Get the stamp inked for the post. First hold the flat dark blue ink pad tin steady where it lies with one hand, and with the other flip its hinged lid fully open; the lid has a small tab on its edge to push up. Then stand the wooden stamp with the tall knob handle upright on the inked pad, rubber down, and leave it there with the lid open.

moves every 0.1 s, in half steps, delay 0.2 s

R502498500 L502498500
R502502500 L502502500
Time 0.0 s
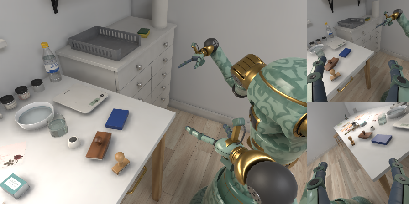C539 R537608446431528433444538574083t500451596i500549597e606637450 L531582330468524592594520527083t500550596i500451597e575626281

R502512500e506508501 L502514500e503512494
R502526500e508518503 L502528500e503524490
R502538500e508528501 L502538498e501536490
R500548500e510534497 L500548498e503544492
R502550500e507538495 L502550500500500500500e503548494
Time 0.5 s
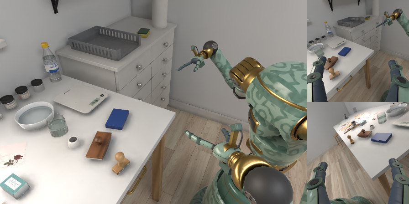C539 R537612446431529433444538574083t500450596i500549597e607639450 L531587330468524592594520527083t500550596i500451597e576629280

R502548500500500500500e505538495 L502548500e501546494
R502542500e504536498 L502542500e499544494
R502540500e502534498 L502540500e497542494
R502538500e502534500 L502538500e495540495
R502540500e502536498 L502540500e497542494
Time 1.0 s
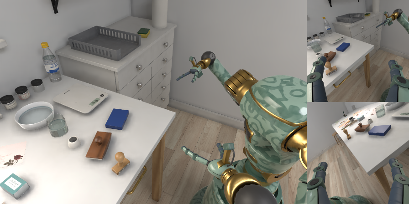C539 R537625446431529433444539574083t500450596i500549597e609649448 L531600330468524592594520527083t500550596i500451597e577641278

R502538500e502534498 L502538500e495540495
R502538500e502534498 L502538500e495540495
R502540500e502534498 L504538502e495542495
R502538500e502534498 L504538502e495540493
R502538500e502534498 L502538500e495540493
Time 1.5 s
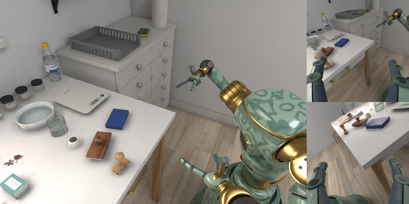C539 R537636446431529433444539574083t500450596i500549597e610658447 L531611330468524592594520527083t500550596i500451597e576652276

R504536500e502532498 L502536500e493538493
R504526500e502528502 L504526500e487532491
R502512502e502514504 Le491518493
R502502502 L504500502
L504498502
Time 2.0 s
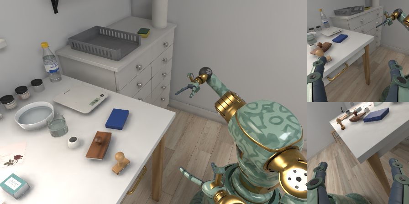C539 R537645446431529433444539574083t500450596i500549597e611667447 L531620330468524592594520527083t500550596i500451597e574662274

hold
hold
E500535
hold
hold
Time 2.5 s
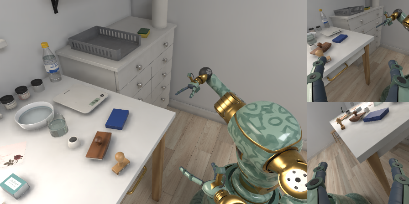C539 R537645446431529433444539574083t500450596i500549597e611667447 L531620330468524592594520527083t500550596i500451597e573662274

hold
hold
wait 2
Lt500495502i500503501
Lt500475507i500513505
Lt500454505i500528507
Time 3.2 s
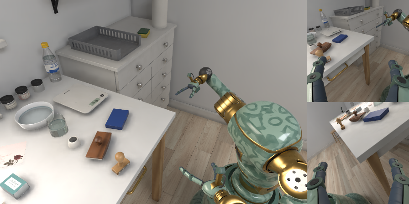C539 R537645446431529433444539574083t500450596i500549597e611667447 L531620330468524592594520527083t500550596i500451597e574663274

Lt500439493i500536505
Lt500447484i500533502
hold
Lt500485490
Lt500489493i500512499
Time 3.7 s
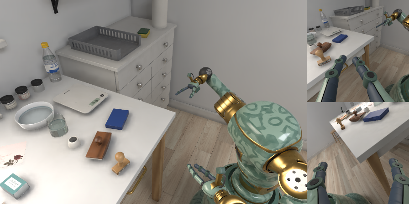C539 R537645446431529433444539574083t500450596i500549597e611667447 L531620330468524592594520527000t500489597i500482604e574663274

Li500515498
R483496494504494502500 L485494512493508493500t500491493i500514499
R452490488513484505500 L460488533481520478500t500493493
R430488484519478504500 L439484548474530467500t500492492i500514499
R426486485521478504500 L436482552471532463500i500513499
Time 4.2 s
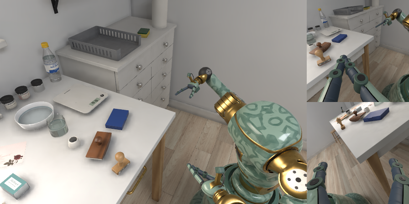C539 R536645446432529432443537573083t500450596i500549597e610667448 L530620331471526592595519525000t500485594i500479604e571661274

R427484482519478506500 L434482558470530465500t500490491i500508500
R429484482519478506500 L431484567468528468500t500487488i500511499
R427486482521478506500 L429488577468524470500t500489489i500507500
R427486482521478504500 L432492585469520474500t500491491i500511499e440406604
R429484480519478504500 L440502590472510481500t500491491i500507500e458414602
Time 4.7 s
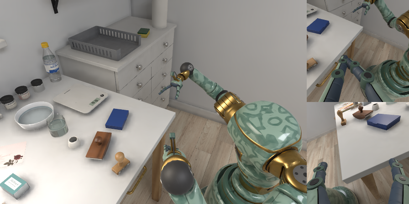C539 R518642442444538426429524566083t500450596i500549597e591660462 L515616344505551586600493499000t500487594i500480604e546639288

R429484480519478506500 L453512594475500489500t500490490i500511499e474434600
R429484480521476506500 L459518597482488498500t500488488i500507500
R429484482521476504500 L462522601491478505500t500491490i500509499
R429484480519478504500 L463526599497468512500t500490489i500506500
R427484480519478506500 L465526595502458520500
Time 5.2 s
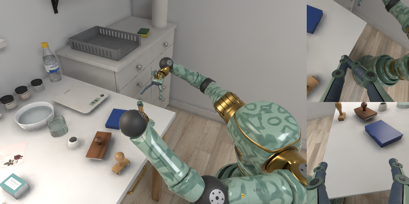C539 R496638436460551424414508551083t500450596i500549597e570646469 L498618371523570567596473495000t500487594i500481604e535620314

R427484480519478506500 L472528588507454523500t500491490
R429484480519478506500 L482528583511452525500t500490490i500504500
R433490480519478504500 L491530576515452524500i500508499
R437498479519480504500 L498532567515454524500t500491491i500504500
R451514482515486504500 L501540558515458524500i500508500
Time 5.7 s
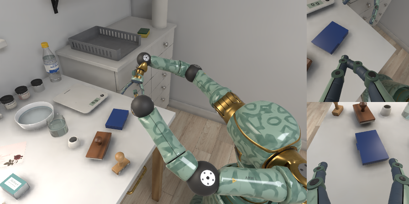C539 R476635432474563427405497532083t500450596i500549597e549625466 L488626396485569571594489531000t500488592i500481604e534622324

R474532485508492503500 L500550552515464522500i500505500
R491542489 L499558540514476516500i500509500
R499544492 L497562523511490511500t500493493
R501532494500500500500 L499548508
L500522500t500494494
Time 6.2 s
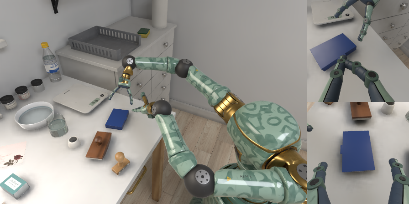C539 R465641428480570432402492520083t500450596i500549597e537616459 L486638412449553568580500560000t500486591i500479604e534630327

R504500498 Lt500494493i500508500
hold
Lt500494494
hold
R504496498 Lt500494494i500502500
R506494497 L506496497t500494494i500506499
Li500502500
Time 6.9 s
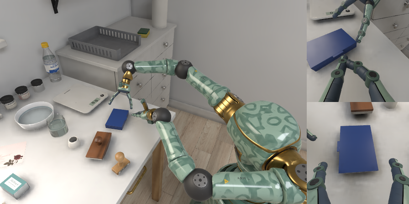C539 R465645427480570432402493520083t500450596i500549597e537618459 L486645413447550568579500561000t500487591i500480604e534635327

Li500502500
Lt500494495i500506499
Li500507499
R504500498 L502500498i500507499
R501512490 L496510500502500504500i500506499
R500526482 L492522501504498503500i500503499
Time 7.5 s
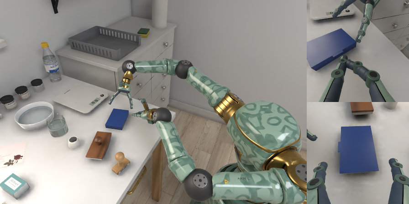C539 R465645427480570432402493520083t500450596i500549597e537618459 L486644413447550568579500561000t500488591i500480604e534635327

R497532478500498500500e487512493 L490530503506498503500t500493494i500503499
R497530478 L490530503506500503500i500503499
R498526484 L490530503505500505500t500493495i500503498
R501518488 L490528503505500505500
L494516501i500501498
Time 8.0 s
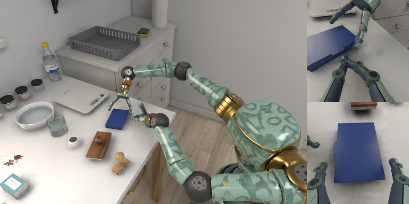C539 R464652423481570431402493520083t500450596i500549597e536620458 L483650413445546570579500562000t500488592i500480604e535639327

R503500496 Li500501499
Li500503500
Li500504500
Rt500504500i500494500
Rt500512500i500488500
Rt500512500i500489500
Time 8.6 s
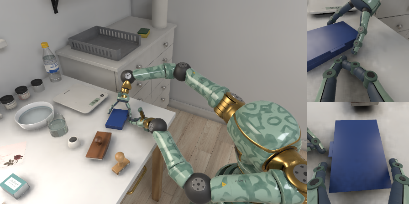C539 R464654421481570431402493520083t500451596i500549597e535620458 L481654414444544571579500562000t500484589i500479603e536642328

Rt500510499i500490499
Rt500508501i500491501
Rt500518502i500466497 Lt500496497
Rt500533497i500448484
Rt500539493i500444477
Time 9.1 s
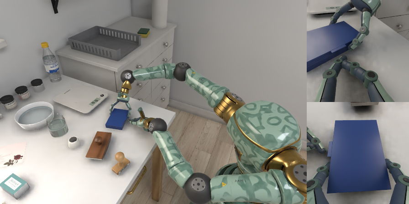C539 R464654421481570431402493520068t500461596i500540596e535620458 L481654414444544571579500562000t500484589i500479603e536642328

R504498500t500541490i500445474
Rt500542489
Li500505500
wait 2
R502502498 Li500505500
R502508498
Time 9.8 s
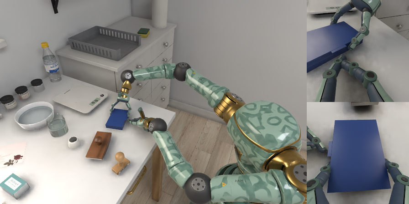C539 R464654422481570431402493520065t500462597i500538597e536620458 L481654414444544571579500562000t500483589i500478603e536642328

R504510500
R504514500
hold
Rt500538490i500443474
hold
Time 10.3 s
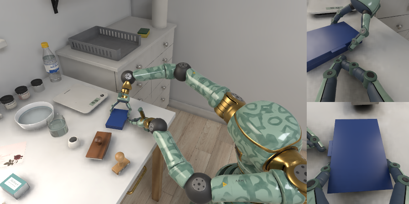C539 R464655421481570431402492520065t500463596i500539596e535620458 L482654414444544571579500562000t500483589i500478603e536642328

hold
L496500500500502500500
L488500501
L486498502500502500500
L488498501
hold
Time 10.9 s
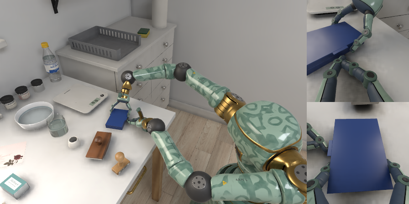C539 R464655421481570431402492520065t500463596i500539596e535620458 L480655414445544571579500561000t500483589i500478603e536641329

L500492500t500497497
L500474500t500497497i500506499
L498454500i500507499
L494452499504500503500t500497497i500508499
L490464497507500505500i500506499
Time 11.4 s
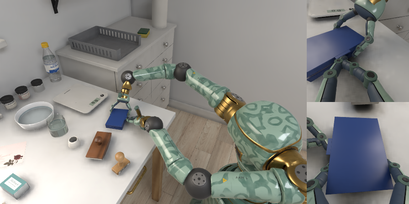C539 R464655421481570431402492520065t500463596i500539596e535620458 L478651414445544571580500561000t500483589i500479603e535639331

L494480497i500506499
Lt500497497
Rt500539490i500444476 Li500503500
hold
Rt500532496i500454488 Li500502500
R504506498502504504500t500511501i500482501
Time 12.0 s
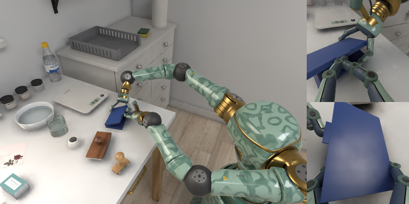C539 R464655422482570431402494520065t500463596i500539596e535620458 L476645414445541573580500561000t500484589i500480602e535636331

R504500498502506504500t500499500i500501501
R504496498t500497500i500503501
R504490500502502502500t500495500i500503501 L502496498500500502500
R505484511502508502500t500487499i500507500 L500492500502502502500
R505478524500514502500t500488499i500507500 L498488500504502503500
R500480534500518502500t500494500i500504500 L498486500
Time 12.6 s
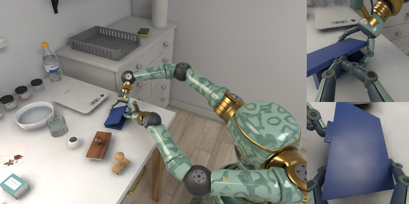C539 R464655422480570432403493522075t500459596i500544596e536620459 L476645414444540573580500561000t500483589i500479602e535636331

R492484537500520502500t500501500 L498490498502500502500i500504500
R491488525500516504500t500503501 L507502495500500500500
R491492511503510508500 L517516490498500498500
R492492503503508510500i500499500 L512526480493500495500
R494492501503508512500 L499532472491500493500t500497497
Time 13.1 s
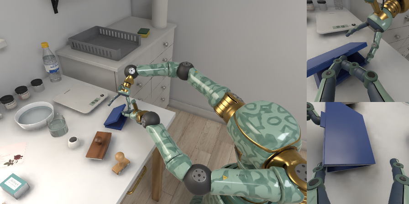C539 R462651429468570436407491537083t500450596i500550596e540621461 L475643414445538574580500560000t500483589i500479603e535636331

R496492500503506512500 L495532474491500493500
R494492501503506512500 L496526480491500495500
R492492503501506512500 L499520490
R490490503501506512500 L502514496
R488478501503506510500
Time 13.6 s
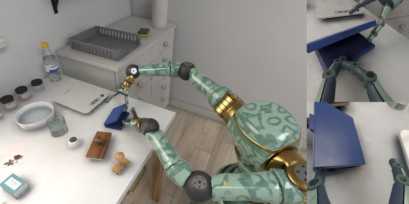C539 R460649430457568440411481542083t500450596i500549597e541621462 L475651409447546571580500560000t500483588i500479603e535638327

R482466500503508510500 L504502498i500506500
R476464503503506510500 Li500507500
R474466505503506510500 L502502498500500498500i500509500
R470472506503506510500 Li500511499
R464478506501506510500 Li500512499
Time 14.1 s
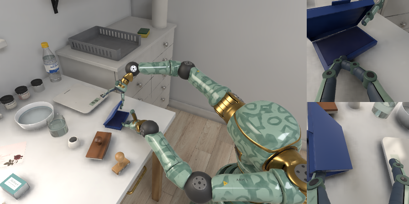C539 R454643432448565445416472547083t500450596i500549596e540620461 L475653408447546571580501560000t500483588i500479603e535638327

R463490508501504508500 L504502500i500513498
R465498508503504508500 Li500514498
R469508508503504508500 Lt500497497i500515497
R473514507501504506500 Li500517497
R476518505501504506500 Li500518496
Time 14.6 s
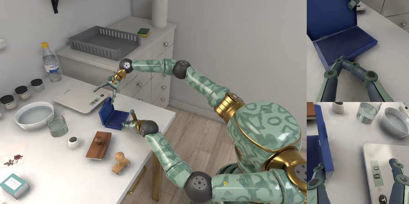C539 R444640434440561449421464550083t500450596i500549596e534616456 L475653408447547571580501560000t500484589i500480603e535638327

R484522502503504506500 Li500519496
R490522501
R496520502500502504500 Li500518496
R498516500 Li500517496
R500514500
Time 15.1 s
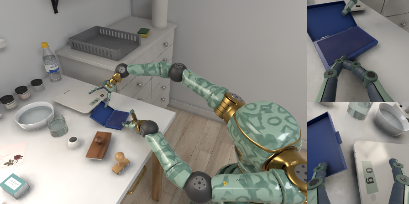C539 R438645436436559451424460552083t500450596i500549596e529618453 L475653408447547571580501560000t500484589i500481603e535638327

R502510498
R504506498
hold
hold
hold
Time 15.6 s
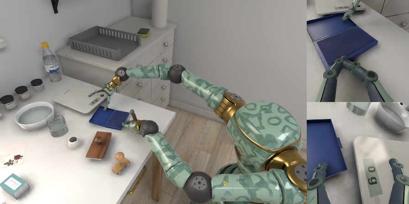C539 R437649436435558452425459552083t500450596i500549596e529620452 L475653408447547571580501560000t500484589i500481603e535638327

R508478497t500508500i500487500 L507482493500502498500
R515456494500502500500t500512500 L512462484498504498500t500497498
R529440487500506500500t500511500i500489500 L521446469498506498500i500508499
R541440475500508500500t500509500 L527444455496506497500i500503500
R551460452500506498500 L531452436i500502500
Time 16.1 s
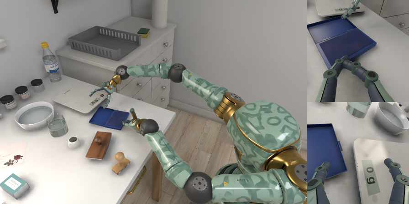C539 R438645436435558452425459553071t500457597i500540597e530618453 L475650407448548571581501559000t500485590i500482602e535636325

R556484427498502498500t500505501i500484499 L533462422t500497497i500502500
R556500413496500497500t500497500i500496500 L534466415500502500500
R556506411493500495500t500500499i500499500e511506509 L534468415
R556510411491502493500t500501499i500500501e507506505 L534470415
R556508409491502493500i500503500e498498498 L534470413
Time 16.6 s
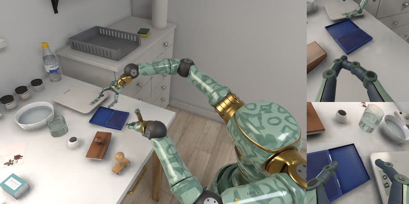C539 R450637421434559454427461556050t500466597i500528597e540616460 L483638390451550572583501556000t500484589i500479603e537631307

R556508409489500491500 L534468413t500497498
R554510409487500490500 L534470415
R554510411486500488500 L534470415
R554508411486500486500 L534470413
R554508411482502486500 L534470413t500497497
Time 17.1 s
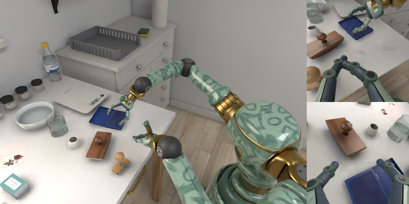C539 R464640397438559449425472560054t500467596i500532597e540615460 L491630367451550572583501556000t500484589i500479603e546630286

R554510409480502484500 L534470415t500498498
R554510411480500482500 L534468415t500498498
R551508417480500482500e466488466 L531470420t500498498
R534504448 L520482451
R514500480496502497500 L508494483
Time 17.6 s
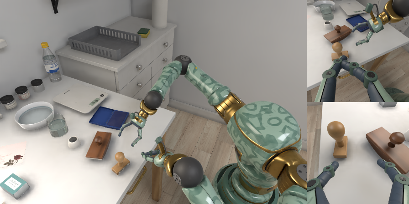C539 R478643373446558440422492563054t500467596i500532597e533609453 L500622344451550572583501556000t500483589i500479603e560629271

hold
R500500502
hold
hold
R500498502 L502498502
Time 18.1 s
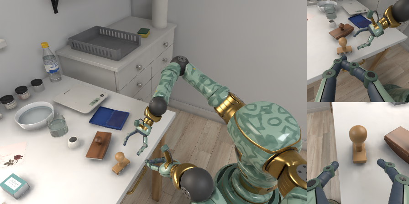C539 R483644366448557437423500563054t500467596i500532597e530608450 L502620337452550572583501556000t500483588i500479603e564629268

R498500502 L500498502
hold
hold
hold
R495512489500498500500t500504500i500494500
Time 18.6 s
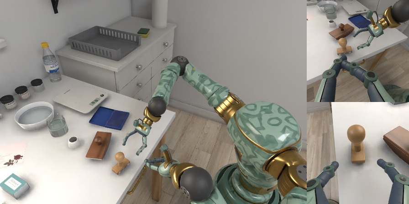C539 R482644366448557437423500563054t500467596i500532597e530608450 L502620338452550572583500556000t500483588i500479603e563629269

R485526480t500517498i500476496
R479532474t500506500i500491500 L502500500i500505500
R479532474t500519496i500474492
R483528478t500493501i500510501
R488522481i500512501
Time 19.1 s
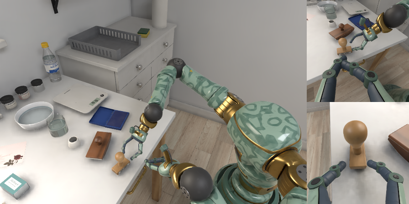C539 R478650362448557436422500563029t500478596i500518596e526609446 L502621338452550572583500556000t500483588i500479603e563629269

R490516483i500518503
R488520487t500495500i500519503
R493520491i500516503
Ri500505501
Ri500499500
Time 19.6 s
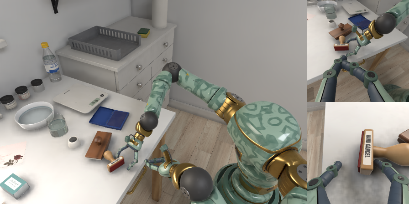C539 R474655358449557436422500563046t500471597i500529597e521611441 L502621337452550572583500556000t500483589i500479603e563629269

Ri500496500
hold
hold
R502496500
hold
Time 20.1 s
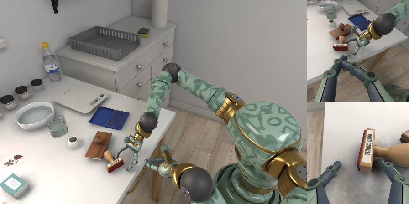C539 R475655358449557436422500563047t500471596i500529597e521611440 L502621337451550572583501556000t500483589i500479603e563629269

hold
R502498502
hold
hold
hold
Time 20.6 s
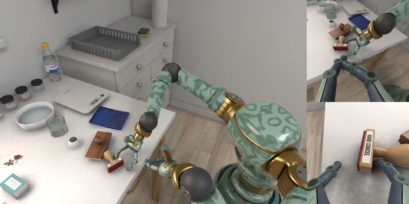C539 R475655358448557436422500563047t500471596i500529597e521611440 L502621338452550572583500556000t500483589i500479603e563629269

hold
hold
Rt500504500i500494500
Rt500510500i500488500
Rt500512500i500488500
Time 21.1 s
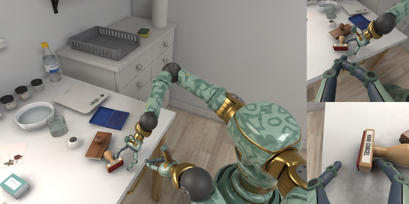C539 R475655358448557436422500563046t500471596i500529597e521611441 L502621338452550572583500556000t500483589i500479603e563629269

Rt500509500
Rt500507498i500489497
Rt500514495i500478491
Rt500504499i500494498
Rt500510497i500488495
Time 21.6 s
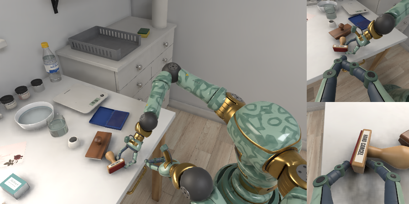C539 R475655358448557436422500563018t500485596i500514596e521611441 L502621338452550572583500556000t500483589i500479603e563629269

Rt500515494i500481491
Rt500514494i500482491
Rt500512496i500483493
Rt500509497i500486495
Rt500507497i500489496
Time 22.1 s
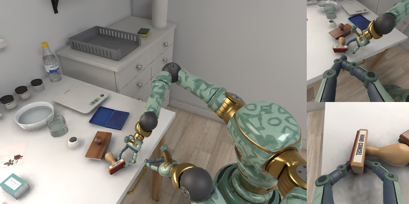C539 R475655358448557436422500563012t500488595i500511595e521611441 L502621338452550572583500556000t500483589i500479603e563629269

Rt500505498i500492497
Rt500503499i500494498
Rt500502500i500496499 Li500504500
Rt500501500i500497500
Rt500503499i500496499
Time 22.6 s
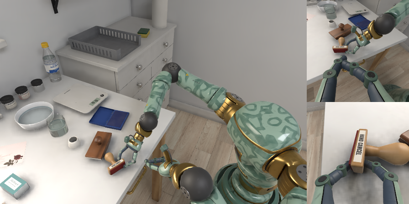C539 R475655358448557436422500563014t500487596i500512596e521611441 L502621338452550572583500556000t500483589i500479603e563629269

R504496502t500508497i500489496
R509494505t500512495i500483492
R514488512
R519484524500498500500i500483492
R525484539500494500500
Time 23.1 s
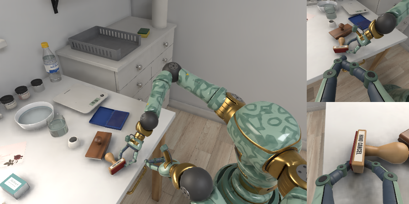C539 R476654358448557436422500563012t500488596i500512596e522611441 L502621338452550572583500556000t500483589i500478603e563629269

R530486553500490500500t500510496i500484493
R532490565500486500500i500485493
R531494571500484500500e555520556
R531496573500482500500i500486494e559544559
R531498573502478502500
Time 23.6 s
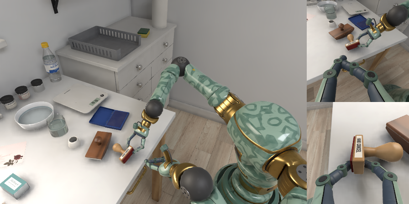C539 R482651372454557432417500556012t500488596i500511596e532610452 L502620338452550572583501556000t500483589i500478603e563629269

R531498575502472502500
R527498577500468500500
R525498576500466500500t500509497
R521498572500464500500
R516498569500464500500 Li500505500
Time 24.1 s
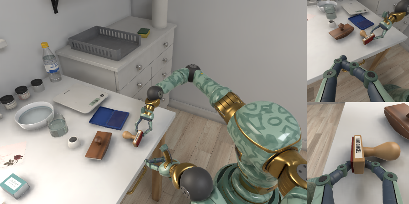C539 R490651392471557424407500536012t500488596i500511596e548627466 L502621338452550572583501556000t500483589i500478603e563629269

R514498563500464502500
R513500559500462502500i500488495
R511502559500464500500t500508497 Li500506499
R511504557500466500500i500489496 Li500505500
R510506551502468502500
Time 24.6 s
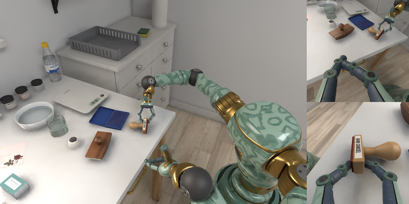C539 R494651409497557418400500503012t500488596i500511596e554634468 L502621338452550572583501556000t500483589i500478603e563629269

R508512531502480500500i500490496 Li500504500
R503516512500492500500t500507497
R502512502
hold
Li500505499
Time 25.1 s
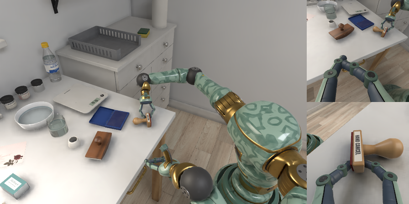C539 R495655419513557419401499484012t500488596i500511596e552631467 L502621338452550572583501556000t500483589i500478603e563629269

Rt500509497i500488495
Rt500507498i500491497 Li500504500
R504498500t500502499i500497499 Li500504500
Rt500499500i500501500
Rt500497500i500503500
R502496498t500495500i500505500
Rt500483500i500518500
Rt500473500i500528500
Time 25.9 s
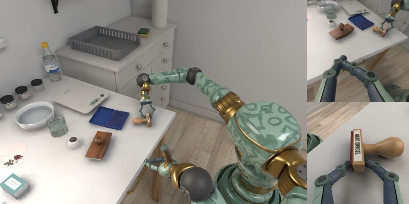C539 R495655419513557419401499484017t500485596i500513596e552632468 L502621338452550572583500556000t500483588i500478603e563629269

Rt500473500i500529500
hold
Rt500491499
Rt500497500
hold
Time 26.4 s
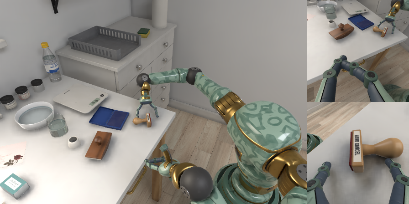C539 R495654419512557419401499484079t500455596i500545597e552631467 L502621338452550572583501556000t500483588i500478603e563629269

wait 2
R504496502
R503480510502502500500
R500466516504504498500
R499466512511512491500
R498472504520522485500
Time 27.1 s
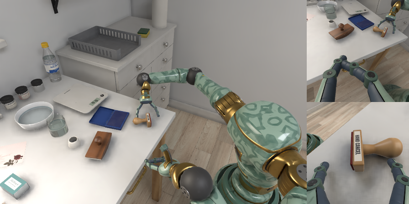C539 R495653419512558419401499485083t500453597i500547597e552632468 L502621338452550572583501556000t500483588i500478603e563629269

R500480496526528481500
R501486494528530481500
R499488492530530480500
R499490490530530478500
R501492490530532478500
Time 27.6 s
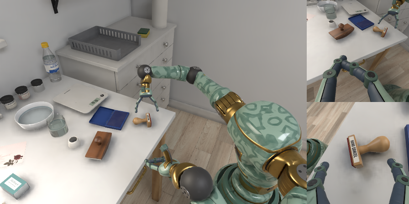C539 R494647421506570429401514506083t500453597i500547597e552630467 L502621338452550572583501556000t500483588i500478603e563629269

R501492490530532478500
R499492488530532478500
R499494488530532478500
R501494488530532478500
R501494488530532478500
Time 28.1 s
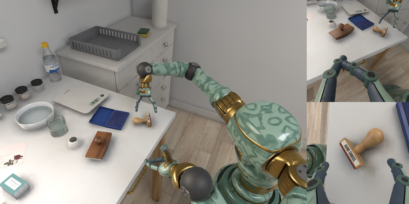C539 R493646419504585447410526536083t500453597i500547597e548623466 L502621338452550572583501556000t500483588i500478603e563629269

R499492488530532478500e471458475
R499494490530534478500e468460472
R499494488532532478500e468458468
R499494488532532478500
R499494488530532478500
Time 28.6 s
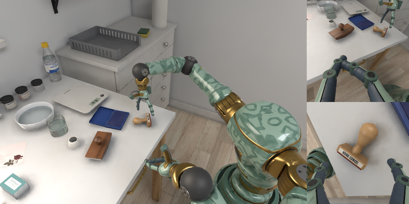C539 R492645416511596473434527570083t500453597i500547597e541613461 L502621338452550572583500556000t500483588i500478603e563629269

R499494490530532478500
R497494490530532478500
R497494488530532478500 Li500505500
R499494488530532478500
R499496490528530481500
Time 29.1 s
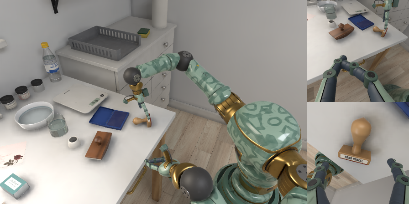C539 R491644414527596495464515592083t500453597i500547597e533602451 L502621338452550572583501556000t500483588i500478603e563629269

R499496494519520488500
R502498498
hold
hold
R510516501t500503500i500497500
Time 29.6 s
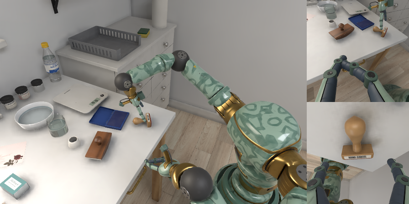C539 R491643412540591507485499599083t500453597i500547597e528598442 L502621338452550572583500556000t500483588i500478603e563629269

R518534502t500505501i500492502
R520540502t500503500i500498500
R518536502t500506501i500490502
R516528502t500499499i500501499
R512520501i500502499
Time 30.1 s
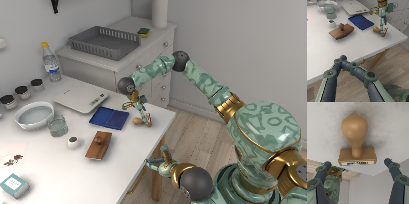C539 R493649412540592506485500599074t500457597i500542598e529600444 L502621338452550572583501556000t500483588i500478603e563629269

R508510501t500497499
hold
Li500504500
Ri500501500
Rt500505500i500494500
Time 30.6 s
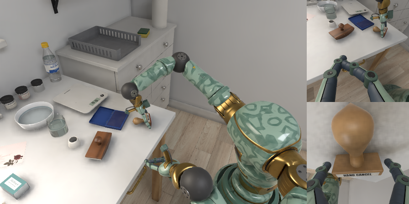C539 R496654413540592506485500599076t500456596i500543597e529602446 L502621338452550572583501556000t500483588i500478603e563629269

Rt500513500i500488500
Ri500488500
Rt500509500i500495500 Li500506499
Rt500500501i500494501 Li500505499
Rt500507501i500479498
Rt500517499i500465493 Li500504500
Rt500523498i500465491
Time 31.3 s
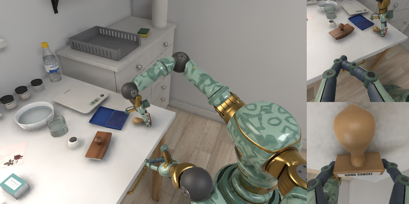C539 R496654413540592506485500599059t500465597i500535597e529602446 L502621338452550572583501556000t500483588i500479603e563629269

Rt500526496i500465489
Rt500527495
hold
Rt500525496i500464489
hold
R502494500
R502476500499500508500
R500458500496500521500
R494460503496500531500
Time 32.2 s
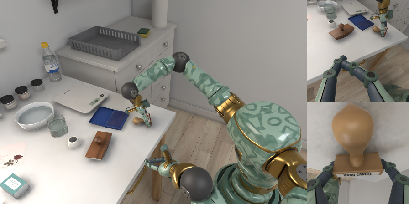C539 R496653413540592506485500599056t500466597i500533597e530602446 L502621338452550572583500556000t500483588i500478603e563629269

R486472504495500539500
R480482502493500543500e521512526
R476490503493502543500e519518526
R474494503495502543500e517520524
R476496503495500543500e517520522
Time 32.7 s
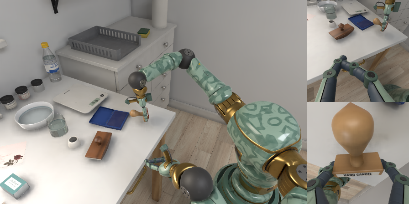C539 R492646413512599502485500599056t500466597i500533597e536601452 L502621338452550572583501556000t500483588i500478603e563629269

R476496503493500545500
R474496505493500545500
R474496505495502543500
R476496503495502543500
R476496503493500545500
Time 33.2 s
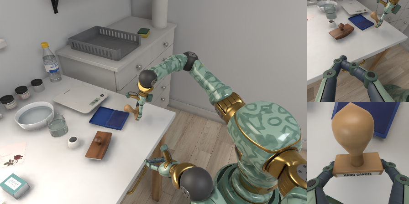C539 R484645414472596496486500599056t500466597i500533597e542608459 L502621338452550572583500556000t500483588i500478603e563629269

R474498505493500545500
R474498505495502543500
R474498503495502543500
R474498503493500545500
R474500503493500545500
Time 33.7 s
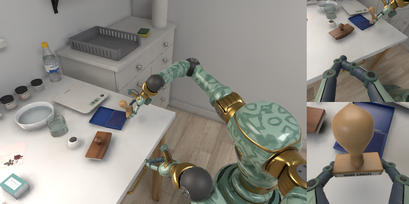C539 R476644415436577492487499599056t500466597i500533597e546619465 L502621338452550572583501556000t500483588i500478603e563629269

R470504504495502543500
R468510504497502539500
R470520502497500527500
R476526499498500514500
R488518497
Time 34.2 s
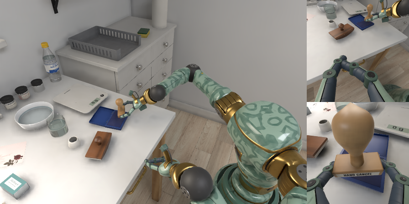C539 R468645416413549490488500599056t500466597i500533597e549627466 L502621338452550572583501556000t500483588i500478603e563629269

hold
R502498500
hold
hold
hold
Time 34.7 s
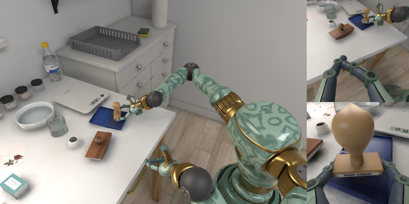C539 R463649415409540489488500599056t500466597i500533597e547624465 L502621338452550572583501556000t500483588i500478603e563629269

hold
hold
R504496500
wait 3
R502504500
R500510500
R500512502
R502512502
R502508502
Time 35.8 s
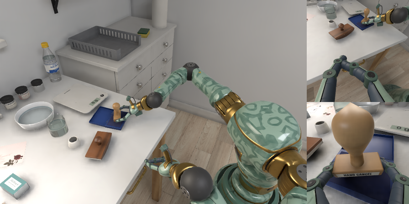C539 R463651415409540489488500599056t500466597i500533597e546624465 L502621338452550572583501556000t500483588i500478603e563629269

R502504500
R502502500
hold
hold
R502498500
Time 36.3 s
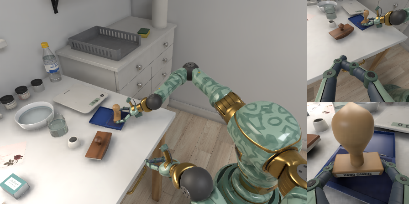C539 R463653415409540489488500599056t500466597i500533597e546623465 L502621338451550572583501556000t500483588i500478603e563629269

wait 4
Li500505500
hold
hold
Rt500517499i500472495
Rt500505500i500492500
Rt500499500i500501500
R502500502t500497500i500503500
Rt500494500i500504500
Rt500487500i500513500
R504496500t500489500i500511500
Rt500494500i500507500
hold
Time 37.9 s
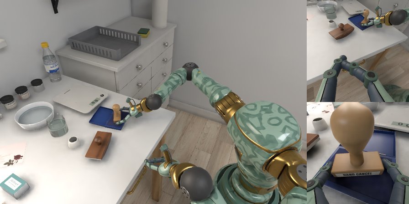C539 R463653416409540489488500599070t500458597i500540597e546624465 L502621338452550572583500556000t500483588i500478603e563629269

Rt500501500
hold
Li500504500
R502496500
hold
R506492501 Li500505499
R525484503
R545474505
R555464506
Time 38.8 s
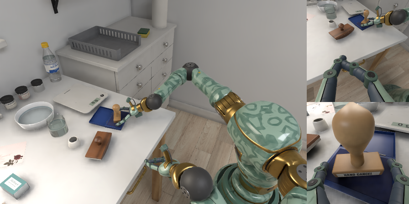C539 R463653415409540489488500599083t500453597i500547597e546624465 L502621338452550572583501556000t500483588i500478603e563629269

R555450508
R549430506
R541422503
R526448501
R510480501
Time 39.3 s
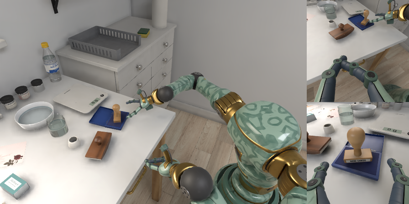C539 R476641417409540489488500599083t500453597i500547597e555639468 L502620338452550572583501556000t500483588i500479603e563629269

hold
Li500505500
hold
hold
hold
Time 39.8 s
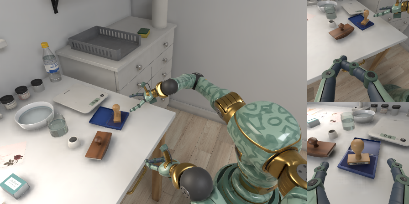C539 R478635417409540489488500599083t500453597i500547597e555639468 L502621338452550572583500556000t500483588i500479603e563629269

hold
hold
R502498500
hold
hold
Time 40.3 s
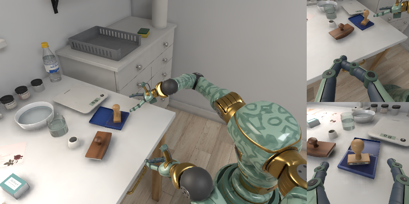C539 R478635417409540489488500599083t500453597i500547597e555639468 L502621338452550572583501556000t500483588i500479603e563629269

R502498500
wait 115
Li500504500
hold
hold
Li500505500
hold
hold
hold
hold
hold
hold
hold
hold
hold
hold
hold
hold
hold
Li500504500
done
